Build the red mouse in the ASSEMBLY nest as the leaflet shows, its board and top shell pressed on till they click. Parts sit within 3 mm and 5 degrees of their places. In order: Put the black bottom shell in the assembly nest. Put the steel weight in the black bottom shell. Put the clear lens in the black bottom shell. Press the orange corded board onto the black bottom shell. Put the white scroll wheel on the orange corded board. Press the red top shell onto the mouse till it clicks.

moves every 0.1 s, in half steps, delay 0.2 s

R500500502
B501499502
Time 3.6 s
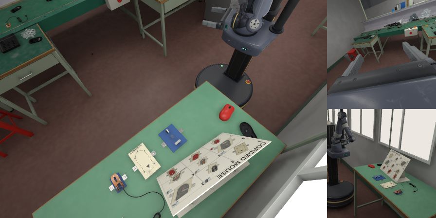C561 R549629456414506551551499586110e613551465

B502495506
B504489512
B506483518
R496500503 B508478524
B510473530
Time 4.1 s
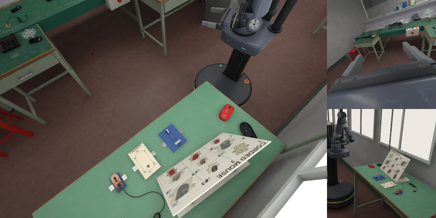C561 R546629455412506547547499588110e611551466

B513468536
B515464541
B517460546
B518455551
B520451555
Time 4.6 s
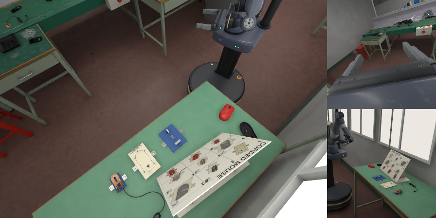C561 R536629451406506535535499594110e598552470

B522447560
B524445563
B525441567
B527439570
B528436574
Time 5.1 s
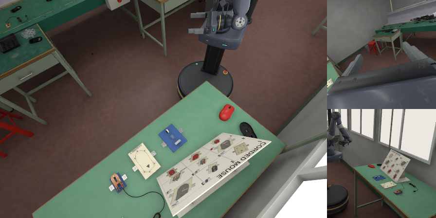C561 R520629439401506510510499600110e578551474

B529435574
B529434575
B529433576
B530433577
B530433577
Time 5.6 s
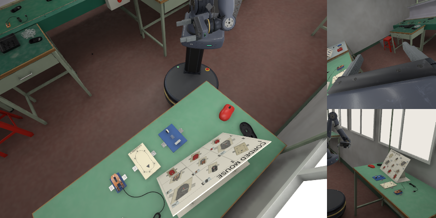C561 R507629423401506484484499599110e551552471

B530433578
B529433577
B529434576
B528437573
B527438571
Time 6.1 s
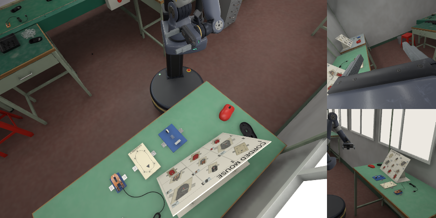C561 R498629403410507457457499590110e527552461

B526440568
B525442565
B522447560
B520451556
B519455552
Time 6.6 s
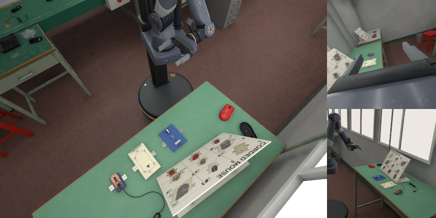C561 R495629381425507434434499575110e509552447

B517459547
B516462543
B513467537
B511472532
B509477526
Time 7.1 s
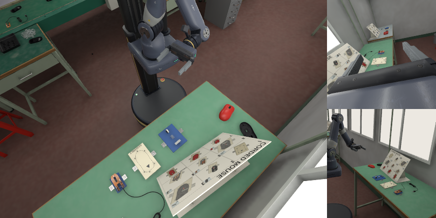C561 R496629369436507423423499564110e499552435

B507482519
B505488514
B502494508
hold
hold
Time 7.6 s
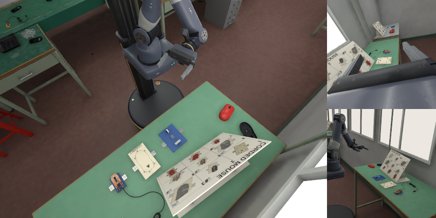C561 R498629364442506419419499558110e495552429

hold
hold
hold
R498506500
R498516500e500518500
R498530500e496532503
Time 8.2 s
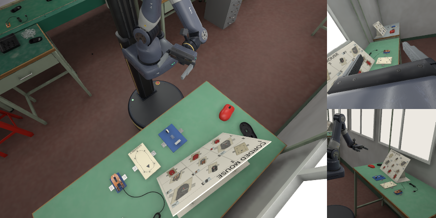C561 R498630364442506419419499559110e496552429

R498540500e498542500
R500550498e509546495
R500550498e509546495
R498542500e502542500
R498540500e498540500
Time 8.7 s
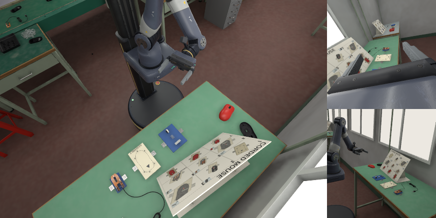C561 R498642364442506419419499559110e497563429

R498540500e498540500
R498540500e498540500
R498544500e502542500
R498542498e500542500
R498536498e496540501
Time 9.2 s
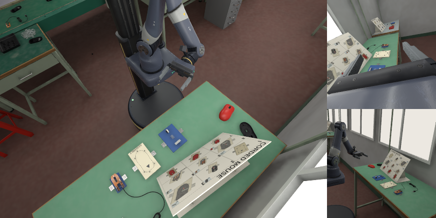C561 R498654364442506419419499559110e497574429

R498540500e498540500
R500540500e500540500
R500540500e500542500
R498532500e492536503
R498522500e487530506
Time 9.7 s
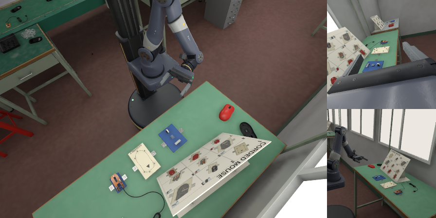C561 R498665364442506419419499559110e497585429

R498510500e491516505
hold
hold
R518504499498500486474
R540508498495498470500
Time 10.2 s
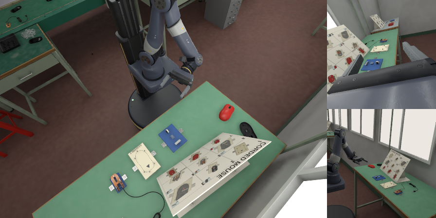C561 R498667364442507419419500559110e495589430

R561510499495498456500
R573512499494500448500
R581512501495502444500
R583512503497502442500
R585510503497504440500
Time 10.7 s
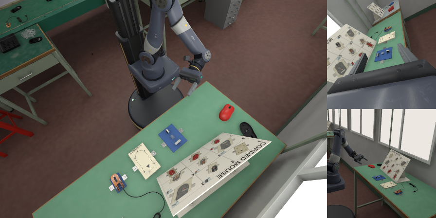C561 R517670365449528418428538558084e496589432

R585510503499506441500
R587510503501508443500
R587510503501510443500
R585510499504512445500
R587510499506514444500
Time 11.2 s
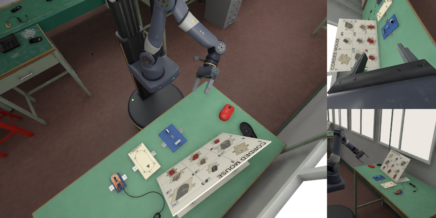C561 R541672365464551421463569562084e499590433

R588510494505518443500
R584510493506520444500
R583512487508520446500
R580514483508522448500
R579516475508526448500
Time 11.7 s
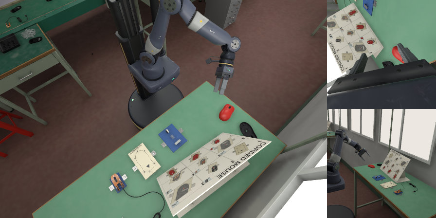C561 R565676363482569430513572568084e505593430

R576518470510528448500
R569520461510530450500
R564524456511530452500
R558528446511532454500
R551530439511534456500
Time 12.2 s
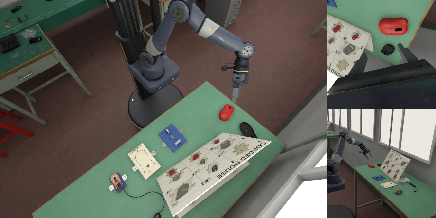C561 R585682353499580439561549563084e514600422

R542536429511536456500
R532540422512538458500
R522544418510538460500
R514544419511536464500
R504536435508528472500
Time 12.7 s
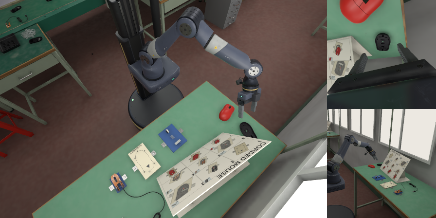C561 R595693333511584446592513538084e522611409

R501528451505522481500
R498514476502512490500
hold
hold
R498498500
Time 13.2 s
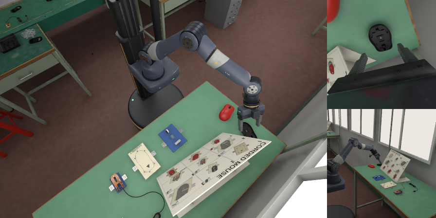C561 R596697324514584448597500525084e524617402

R498500498500498500491
R503512495
R507526493
R509532493
R503532495
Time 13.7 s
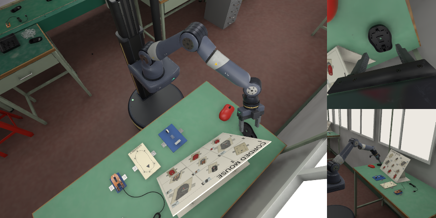C561 R597701323514584448597500526075e525619400

R500526498
R498520500
R498512500
hold
hold
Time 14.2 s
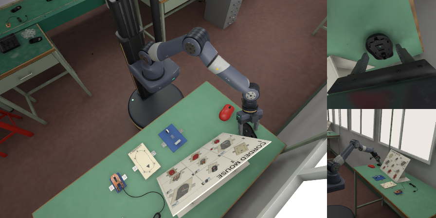C561 R598707323514584448597500526075e527622399

hold
hold
hold
R496496501
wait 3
R498498500500500500484
hold
hold
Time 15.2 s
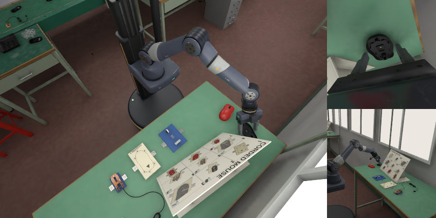C561 R597707323514584448597500526074e527622399

hold
hold
hold
R498498500500500500496
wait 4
R498472502
R493448505
R469440521500496500500
R443450539500494500500
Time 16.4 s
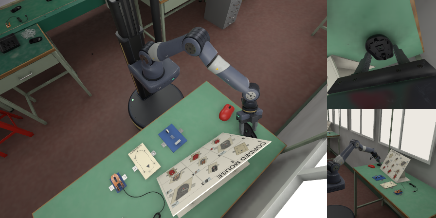C561 R597703323514584448597500526061e526620400

R423468552500494500500
R414490556500494500500
R404498547500492500500
R398498532500492500500
R397498512502492500500
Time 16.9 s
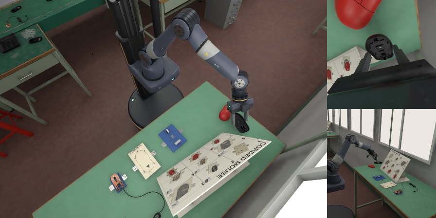C561 R577695336518584448595500533061e510601410

R396498492502492500500
R397500478500492502500
R400500467500492502500
R403498461500492500500
R404498454500494500500
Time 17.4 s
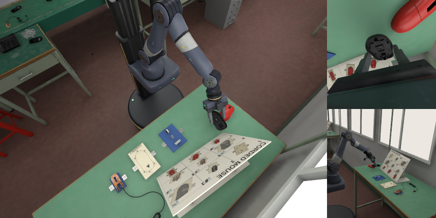C561 R552695334521584450592500540061e494593412

R403498452498494500500
R406500454498492500500
R403500452500492502500
R403498452500492502500
R406498454500492500500
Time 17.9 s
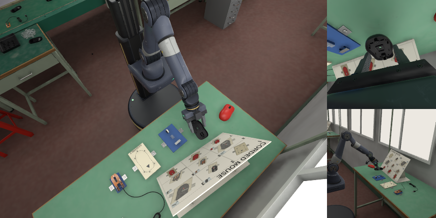C561 R526695322525584452589499546061e482592408

R403500452498492500500
R405500452498492502500
R403500452500492502500
R406500454500492500500
R403498452500492500500
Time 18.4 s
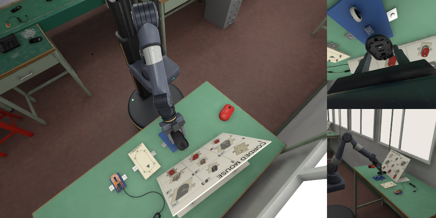C561 R498695307529584454585500553061e473594401

R406498454500494500500
R406500454498494500500
R406504454498492500500
R412508457500492500500
R428512465500494500500
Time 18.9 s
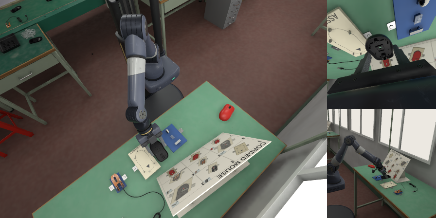C561 R472695295533584456580500559061e461600391

R452512475
R474506488
hold
hold
hold
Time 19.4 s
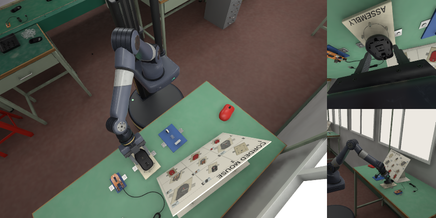C561 R460698289534584457579499562061e455605385

hold
hold
R502500502
hold
R502498502
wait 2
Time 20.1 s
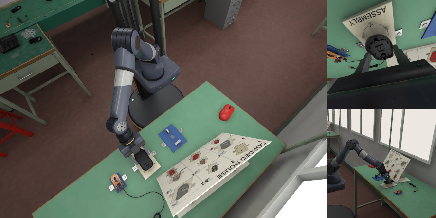C561 R461698289534584457579500561061e455605385

hold
R500510500500498500500
R498520498
R498524498
R498522500
R500518502
R500512502
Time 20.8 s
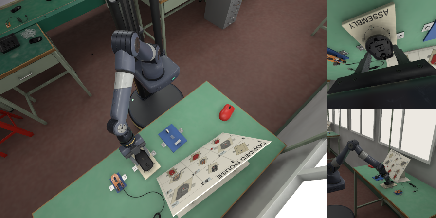C561 R460703288534584458578500562061e455607383

hold
hold
hold
R500500500500500500511
hold
hold
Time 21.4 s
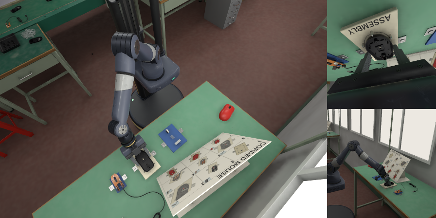C561 R461705288534584458578500562063e455608382

R500498502
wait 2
R500476502
R505452503500504500500
R520440509500520500500
R535448515500538502460
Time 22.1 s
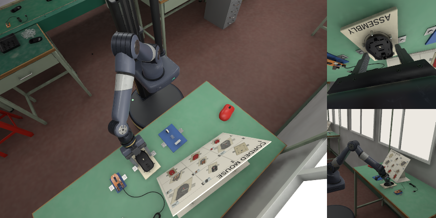C561 R461700289534584457579500561072e455606384

R548466521502550502460
R550486525502554502460
R550498523502554500464
R548498523502554500500
R546500523502552500500
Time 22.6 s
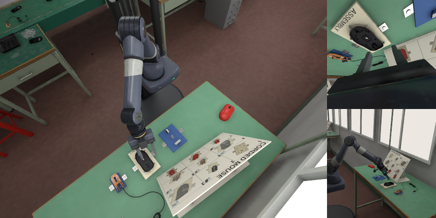C561 R471693293514585449596500527046e467597395

R546498523502552500500
R546500525504552499500
R549500527504556499500
R549502529502558500500
R551504528502558500500
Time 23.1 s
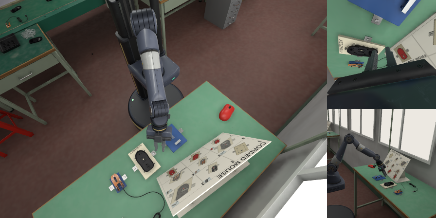C561 R486693300486586451596500473024e478596398

R551508528502558498500
R549514529502556498500
R542516526502548498500
R533514519502536498500
R520510513502522500500
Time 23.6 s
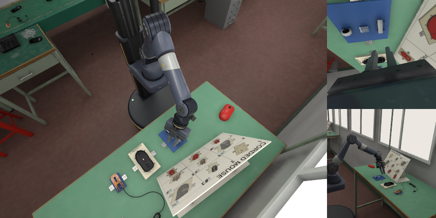C561 R499695307465587465571500429024e489601394

hold
hold
hold
hold
hold
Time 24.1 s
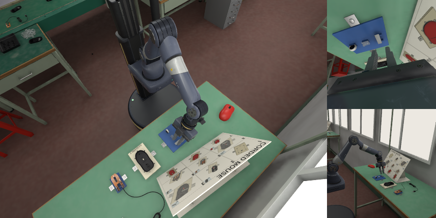C561 R502697309462587469563500423024e492603393

R496500501
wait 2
R498502500500500498494
R496516499500502498500
R491530497
R491534497
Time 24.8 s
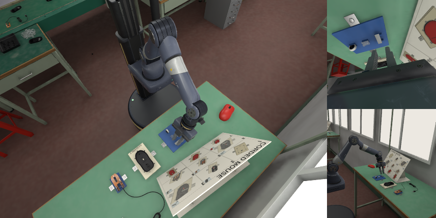C561 R501698309463588470563500422018e492603392

R496526499
R498516500
hold
hold
R498498502500500500491
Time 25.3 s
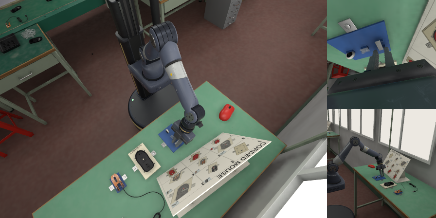C561 R500705308463588470563500422018e492606389

hold
hold
R500498500500500500496
hold
R498500500500500500496
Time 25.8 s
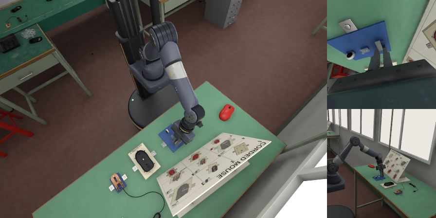C561 R500705308463588470563500422011e492606389

R498500500500500500504
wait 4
R494474501
R483454497498500498500
R451460485495500495500
R419482474493500495500
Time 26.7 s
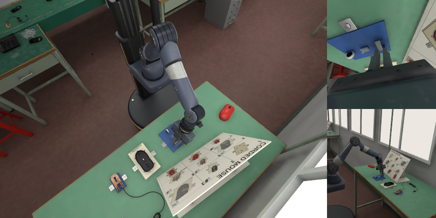C561 R499701308463588470563500422011e491604391

R404492466493498493500
R404496466491498493500
R400498467491498493500
R404500466491498495500
R404504468493500495500
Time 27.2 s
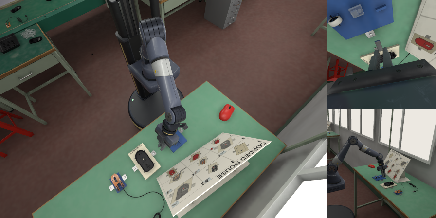C561 R477697300468588464563491423011e478601391

R408510470493500493500
R427514475493500495500
R449516484495500497500
R475510494
R492502499498500500500
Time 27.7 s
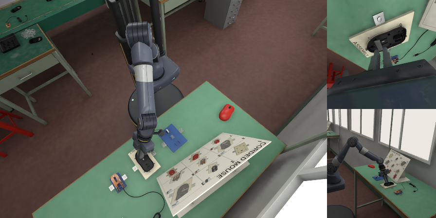C561 R453701291473587458563483424011e468603387

hold
hold
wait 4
R502498502
hold
hold
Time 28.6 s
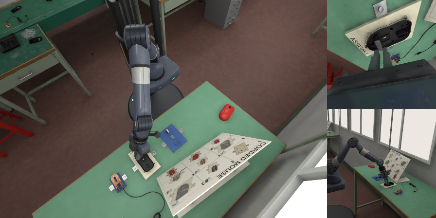C561 R452701291473586457563482424011e468603387

hold
R498504500495500507500
R498508498490502514500
R500510500490502512500
R500510502
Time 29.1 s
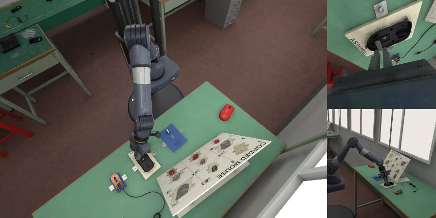C561 R452702291469583455564483425011e469603386

R501506504
R501502506
R501500504507500503500
R500502502513500506500
R502504500515500508500
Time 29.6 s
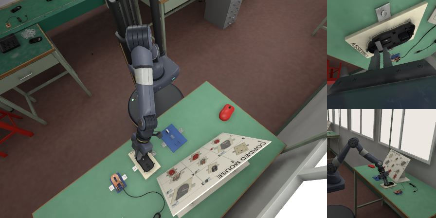C561 R452704292465583456564486424011e470604386

R502504500515500506500
hold
hold
R498500502500500500500
hold
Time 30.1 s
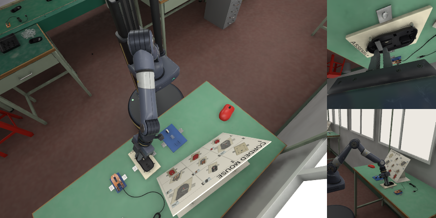C561 R453704291463585462564494424011e471606383

R498500502500500500510
R498500502500500500503
hold
R500500500
hold
hold
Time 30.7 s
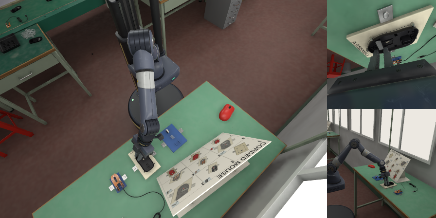C561 R452704291463585463564495424014e471606383

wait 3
R500478502
R505454503500496500500
R520444513500478500500
R538450522502460500508
R549468529504450499500
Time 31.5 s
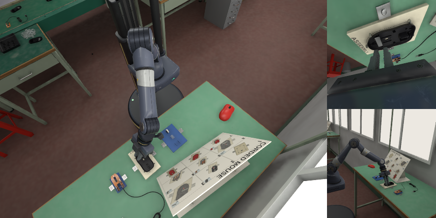C561 R453698292464585461567495426014e471602388

R556486532504446499500
R556496534502444500500
R556498534502444500500
R554500534504446501500
R554500534504444501500
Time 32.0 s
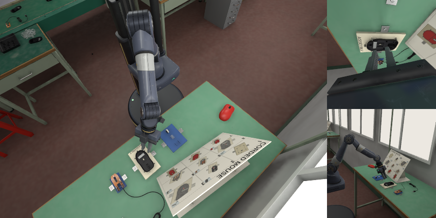C561 R469693301488586451596497471022e471595400

R554500536502444502500
R554500536502444502500
R556502538502442502500
R556504538502442502500
R555508538502444502500
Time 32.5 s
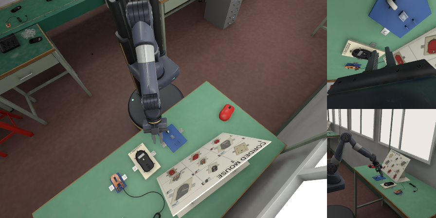C561 R484693310512587453597499522022e471592406

R550512535502448502500
R539514528502458502500
R527510520500470502500
R514504512500484502500
hold
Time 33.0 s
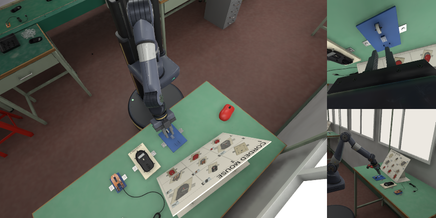C561 R496696318528588462581500559022e472592406

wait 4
R498500500
hold
hold
hold
R503516495500498500494
R507534493
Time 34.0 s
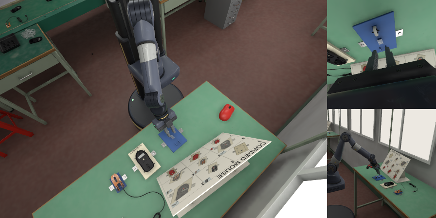C561 R497697319529589464578500562022e472592406

R505538493
R502530498
R500516500
hold
hold
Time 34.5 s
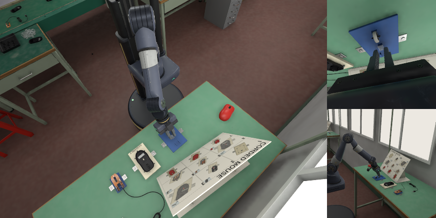C561 R498704317529589464578500563016e473595400

R500498502500500500491
hold
hold
R498500500500500498497
hold
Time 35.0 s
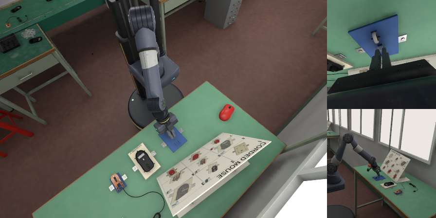C561 R498704318529589464578500563006e473594400

R498500500500500500500
R500500500500500500506
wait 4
R498478498
R489458494
R464462475
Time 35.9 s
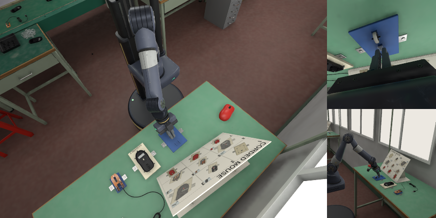C561 R498704317530589464578500563006e472594401

R438480455
R424492443
R420498442
R420500442
R420502442
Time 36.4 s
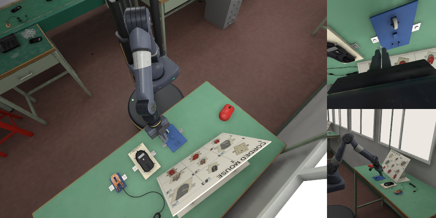C561 R482697306530588464577499563006e466597396

R425506445
R427512449
R443514458
R461514472
R479508485
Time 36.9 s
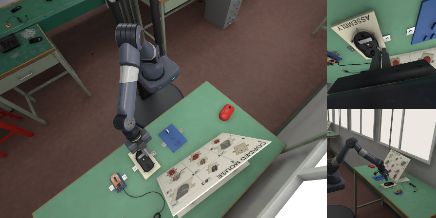C561 R463699292530589464577499563006e457605385

R493502497
R500498502
hold
hold
hold
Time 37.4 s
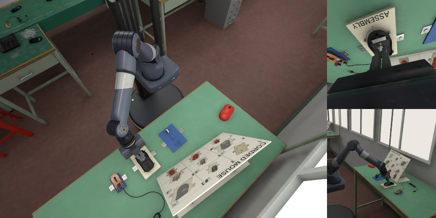C561 R460701289530588464578500563006e456607383

R502498502
hold
R502498502
hold
R500498502
hold
R500502502495500497500
R502510500486502488500
R502512500479504483500
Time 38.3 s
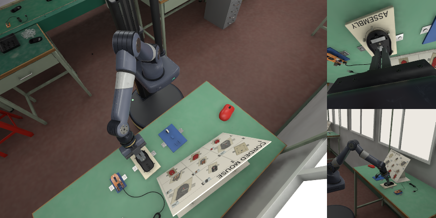C561 R460701290530588463578500563006e456607383

R500512502479504483500
R497506505484502488500
R497504505
R499506504503500504500
R500506502514500510500
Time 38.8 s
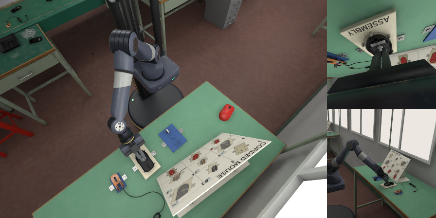C561 R460703290539577450579500561006e453606384

R502502500521500515500
R502502500523500517500
R502502500516500514500
R500500500507500507500
hold
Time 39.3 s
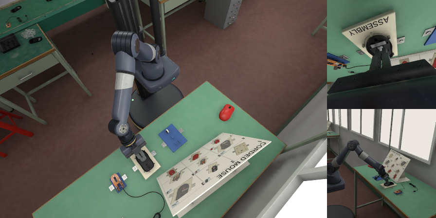C561 R460704289529588463579500561006e456608382

hold
R500498500500500500510
R500498500500500500507
hold
hold
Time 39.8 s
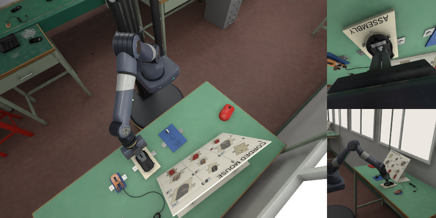C561 R460704289529589463579500561013e456608382

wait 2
R498480502
R496458499
R477446485498500498500
R459448470495498497509
R441468459495498497500
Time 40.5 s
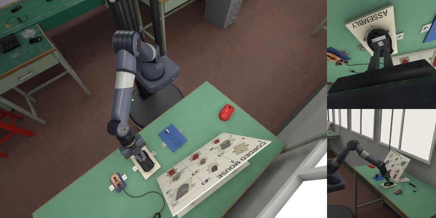C561 R458697288529588463579500561013e456607384

R430488452495498495500
R425498447493498495500
R425500447491500495500
R429504448493500495500
R434510454493500495500
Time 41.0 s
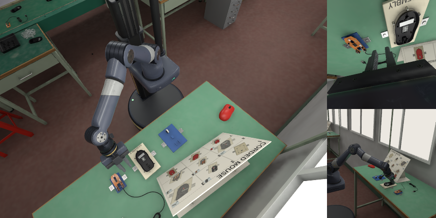C561 R438693274534584458578500563022e445617376

R448514464493500495500
R464512477
R484504488
R495500497498500500500
hold
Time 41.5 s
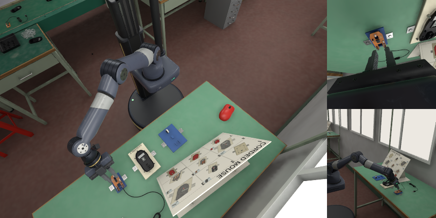C561 R427696266536582456578500563022e437631369

hold
R504516497500500500493
R507536495
R505540495
R502530498
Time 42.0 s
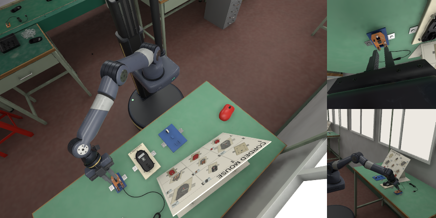C561 R428700265537582456578500563015e437633368

R502516500
hold
hold
R500498502500500500485
hold
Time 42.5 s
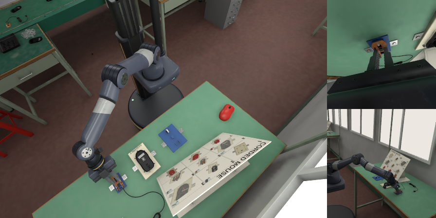C561 R428704265537582456577500563015e437635367

hold
hold
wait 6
R505474503
R514450510
R541454530
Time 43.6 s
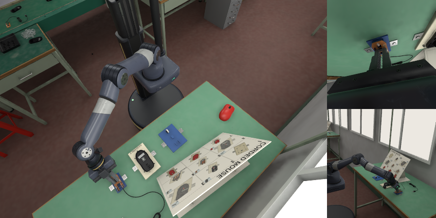C561 R428703265537582456578499563008e437634367

R571474550500502500500
R586486559
R591494563
R588502561502502500500
R584506558
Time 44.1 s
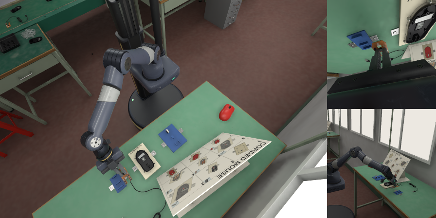C561 R446696277536582455578500562008e448614378

R568510548
R548510535500500500500
R525506518
hold
hold
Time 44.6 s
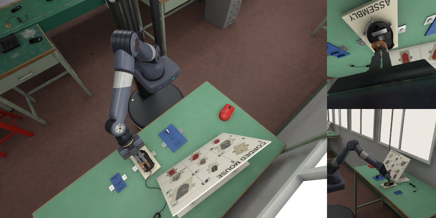C561 R462698287535582455579500561008e456606385

hold
hold
R498506500
R498514500498500500500
R498518502
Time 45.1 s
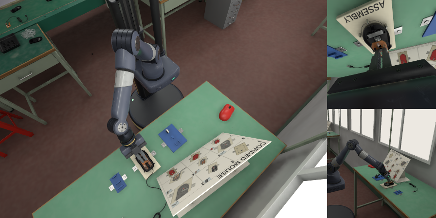C561 R462699287535582455579500561008e455606384

R500516502
R500512502
R500508502
R500504502
hold
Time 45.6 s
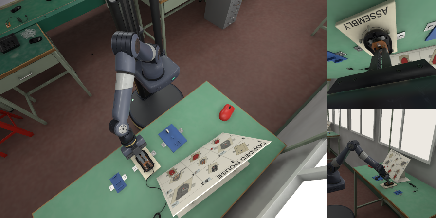C561 R462703287535582454579500561008e455607383

hold
R500504502
R500508500
R500514502
R500518502500500500500
R500518502
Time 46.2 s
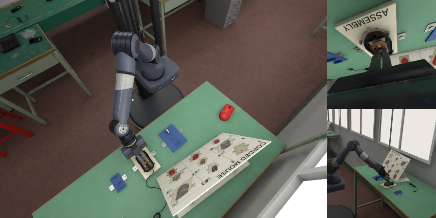C561 R462704287536581454579500561008e455608382

R500516502
R500510502
R500504502
R500496502
R500492502
R500490500
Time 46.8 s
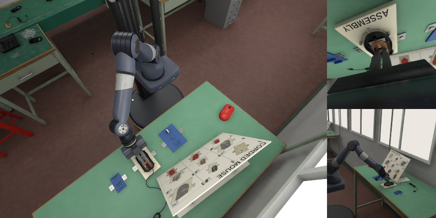C561 R462704287536581454579500561008e455608383

hold
hold
hold
R498504502500498500500
R496508503500496500510
R496506501500496500505
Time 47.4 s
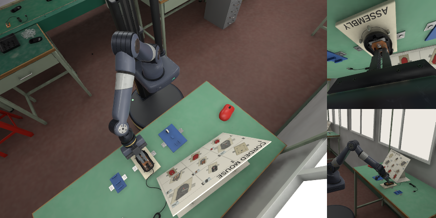C561 R462703287536581454579500562008e455608383

hold
hold
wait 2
R501476504
R505452509500500500509
R523444531502500502500
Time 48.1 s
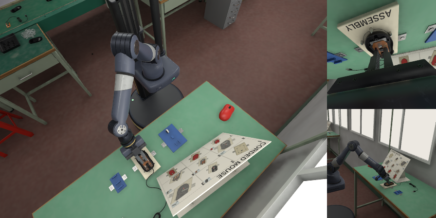C561 R461702287537581455578500563013e454607383

R543454556505500503500
R556472574505500505500
R562490583507500505500
R562500587507500505500
R562502587507498505500
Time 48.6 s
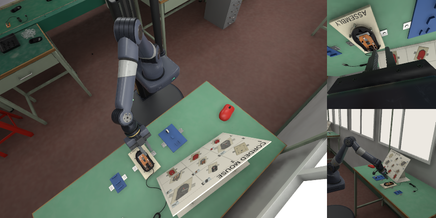C561 R473693302534584458578500563022e462596397

R562506585507498505500
R559512578507500505500
R546516564507500503500
R531516546504500501500
R516510524
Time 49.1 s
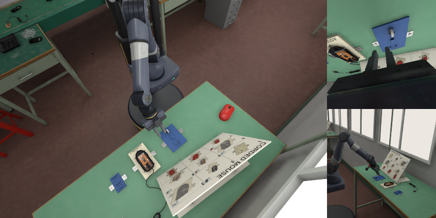C561 R488695322530588462578500563022e468590411

hold
hold
hold
hold
hold
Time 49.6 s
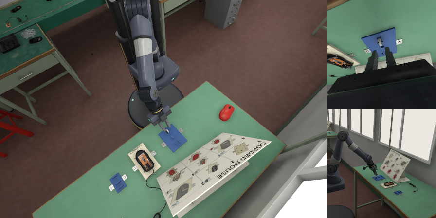C561 R491696327530588464578500563022e469589412

R500500500
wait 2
R504516497500500502494
R505530493
R505534493
R502526498
R500514502
R498504502
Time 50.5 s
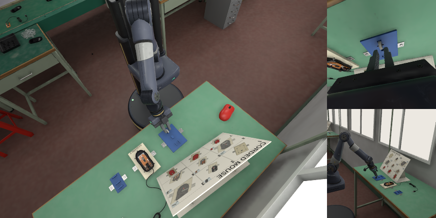C561 R492703325529589464578500563016e470591406

hold
R500500500500500500490
hold
R500498500
hold
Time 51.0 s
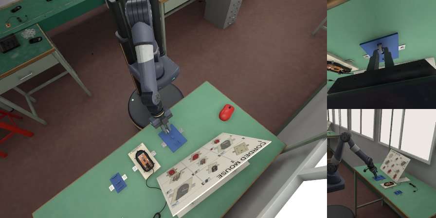C561 R492704325529589464578500563008e470592406

hold
R498500500500500500497
hold
R500498500500500500505
hold
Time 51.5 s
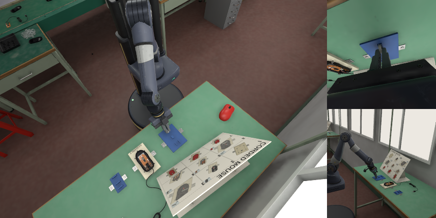C561 R492704325529589464578500563006e470592406

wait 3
R498474498
R495452491
R478450463
R464462435
R453480416
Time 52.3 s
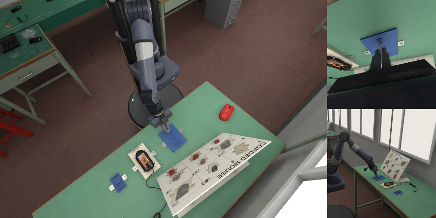C561 R490696322529589464578500563006e469590408

R450494411
R447500407
R447500409
R447504409498502498500
R450508413
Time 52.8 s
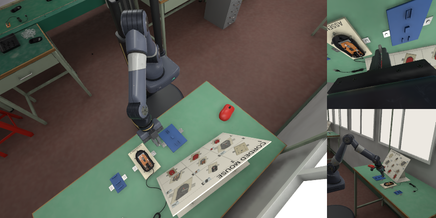C561 R477693300529589464578500563006e464599392

R461510431
R472510452
R486506476
hold
hold
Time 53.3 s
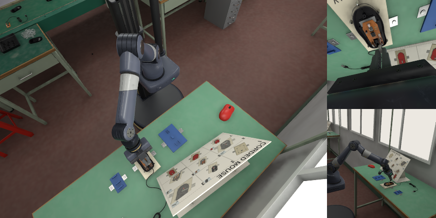C561 R467696282530588464578500563006e459610380

hold
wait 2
R500498502
R500496502
hold
R500498502
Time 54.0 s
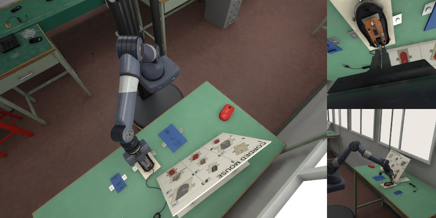C561 R467696281529588463578500562006e459610380

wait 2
R500506502
R498514502
R498516502
R498514502
R500510502
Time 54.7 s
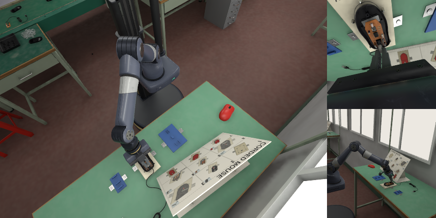C561 R467699282529588463578500562006e459610379

R500508502
hold
hold
hold
R500498502500500502510
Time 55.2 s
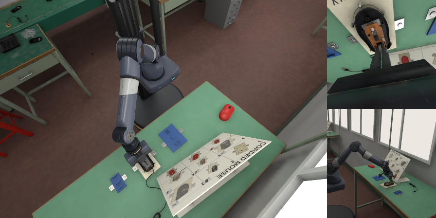C561 R467700282529588463578500562006e459611378

R500498502500500502508
R500498500500500500500
hold
hold
R500498502
hold
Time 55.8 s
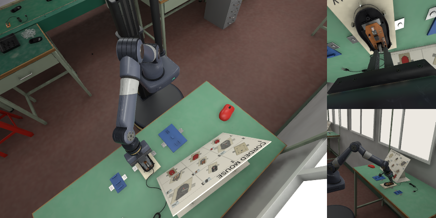C561 R467700282529589464578500562014e459611378

hold
R505474505500498500500
R516452512500492500540
R547460531500478500540
R581480550500464498540
R596494560500456498540
R599498563500452498540
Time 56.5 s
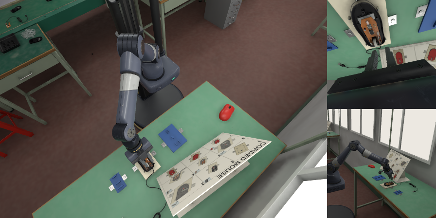C561 R476693288535588468568500574036e462606383

R597498564500452498539
R595498562500456498500
R595498562500456500500
R595498562500454498500
R595498564500454498500
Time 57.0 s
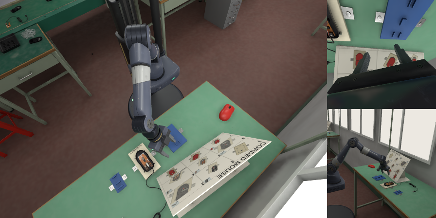C561 R503693304545588485531500595081e471602388

R593498562500454498500
R593498562500454498500
R593500562502454498500
R593498564502454498500
R593498562502454498500
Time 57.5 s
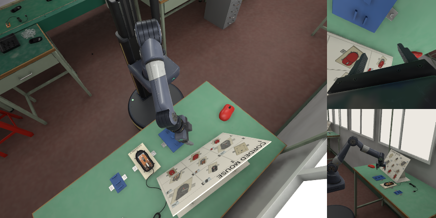C561 R529693321548587506488500599084e481602390

R593498562500454498500
R591500563500454498500
R591498565502454498500
R586500559502456500500
R588504561500456498500
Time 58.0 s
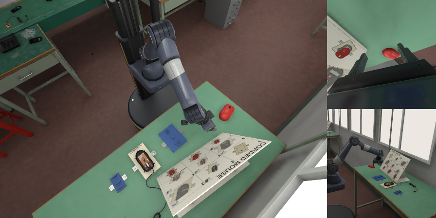C561 R554693338542587526447500585084e494606390

R584508560502458498500
R566512546502466498500
R545514531500476500500
R523508517500488500500
hold
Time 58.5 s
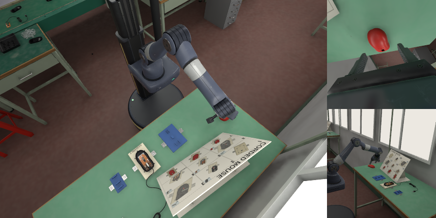C561 R574696351531587540421500562084e508613390

hold
hold
hold
hold
R496498501
hold
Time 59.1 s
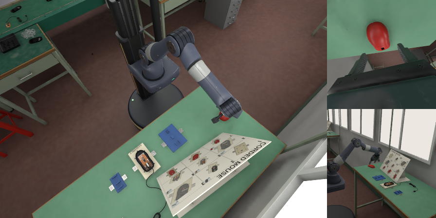C561 R575696352530586540420500561084e509613390

R496498501
hold
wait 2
R503516508500500498489
R508534513
R508542513
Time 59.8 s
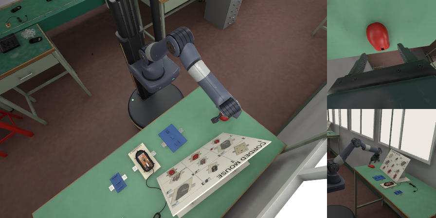C561 R575699353531586540420500561077e509613390

R505538509
R501532506
R498524502
R498514500
hold
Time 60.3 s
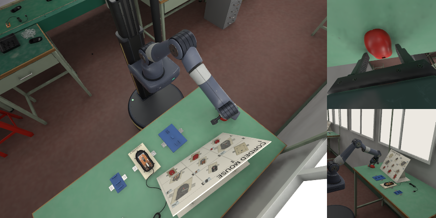C561 R576707354531586540420500561073e511617388

R498498500
hold
R498498500498500500484
hold
hold
hold
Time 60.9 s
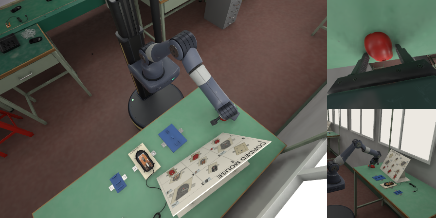C561 R576708354531587540420501561064e512617388

hold
hold
R498472500
R494444499500502500500
R474432486500512500500
R449436472502524500500
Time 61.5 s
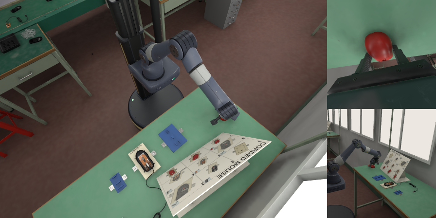C561 R576704354531587539421501561059e510614390

R427458459502534500500
R413482451500540500500
R409496447500542500500
R407498448500542500500
R407500448500542500500
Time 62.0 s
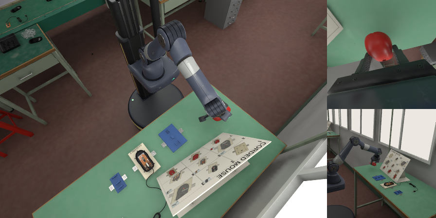C561 R557694342542586528444500583059e495605392

R405500446500544502500
R407498448500542502500
R407498446498542500500
R404500444498542500500
R407500448500542502500
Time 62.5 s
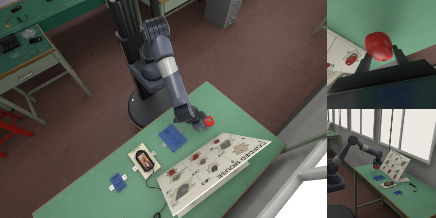C561 R531694327550586509482500598059e482600392

R407498446500544502500
R407498446498542500500
R403500446498542500500
R405500448500542500500
R404498444500544500500
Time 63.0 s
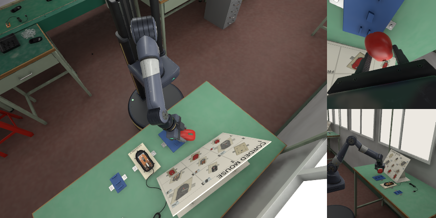C561 R505694313549586489521500598059e471600392

R402498444500544500500
R403500448500544502500
R403500446498544502500
R405502448498542500500
R407504450500540500500
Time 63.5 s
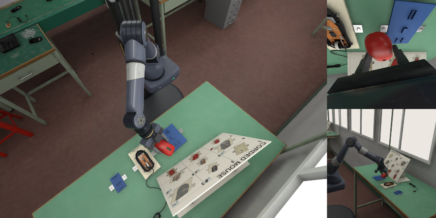C561 R479694298541586470559500581059e462602389

R425508461500532502500
R447508472498524502500
R472504486498514500500
R491500497500504500500
hold
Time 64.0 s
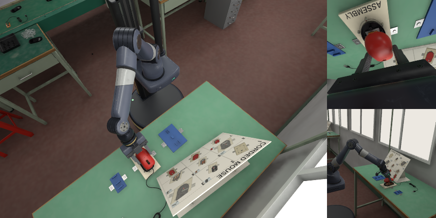C561 R461696288532586461578500563059e456605385

R502498502
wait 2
R502498502
hold
R502498502
hold
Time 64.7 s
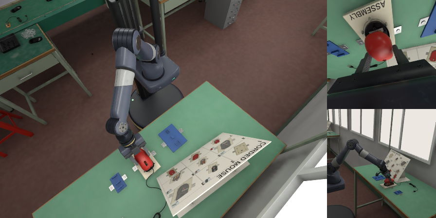C561 R461695288531586461578500562059e457605385

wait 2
R500508502
R498516502
R498520502
R500518502500500500492
R500518502
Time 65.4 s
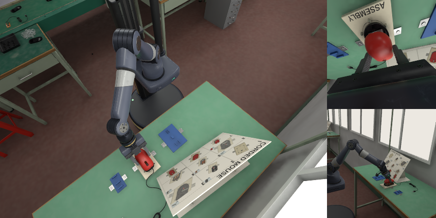C561 R461698288531586461578500562059e456606384

R500516502
R500512500
R500508500
hold
hold
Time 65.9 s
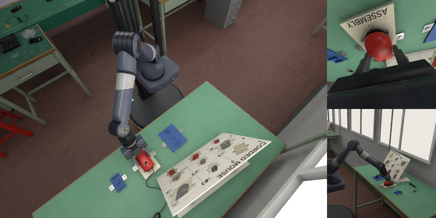C561 R461702288531586461578500562059e456608382

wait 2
R500506502
R500514502
R500520502
R500528502
hold
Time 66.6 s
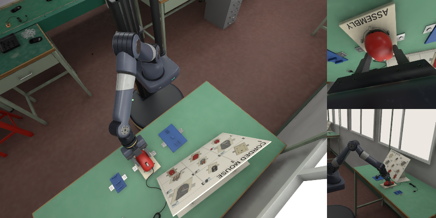C561 R461703288532586460578501562060e456608382

hold
R500518502
R500508502
R500500502
R500492502
R500490502
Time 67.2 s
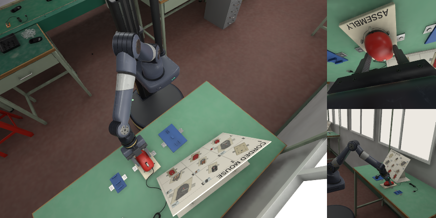C561 R461703288532586460578500562060e456608382

hold
hold
hold
R498502500
R496504501
R496504501
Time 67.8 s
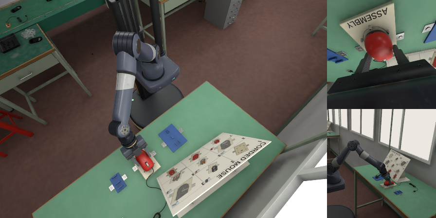C561 R461702288531586461578500562060e456608382

R498502502500500500512
R500502502
hold
hold
hold
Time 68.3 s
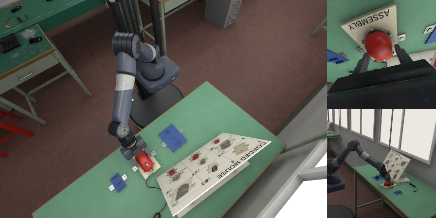C561 R461703288531586461578500562072e456608382

hold
R497474507
R490448514500500500538
R478428528
R466422542502500500500
R456422553502498502500
R453432560505498503500
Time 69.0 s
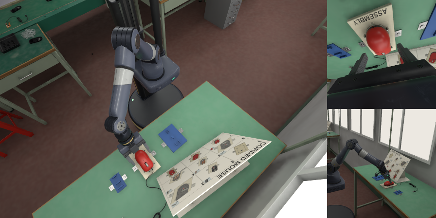C561 R456689293531587461578500562096e455601390

R461448551
R473464537502500502500
R485482519
hold
hold
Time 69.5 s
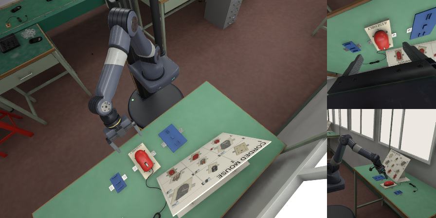C561 R448677305530588463578500563110e454595402

hold
hold
hold
hold
R500500500
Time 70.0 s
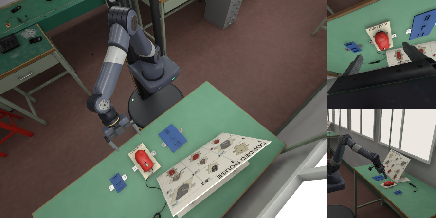C561 R447677305530588463578500563110e454595401

hold
hold
hold
hold
hold
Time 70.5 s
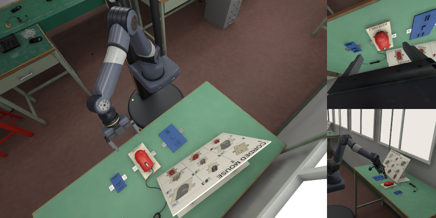C561 R447677305530588463578500563110e454595401

done
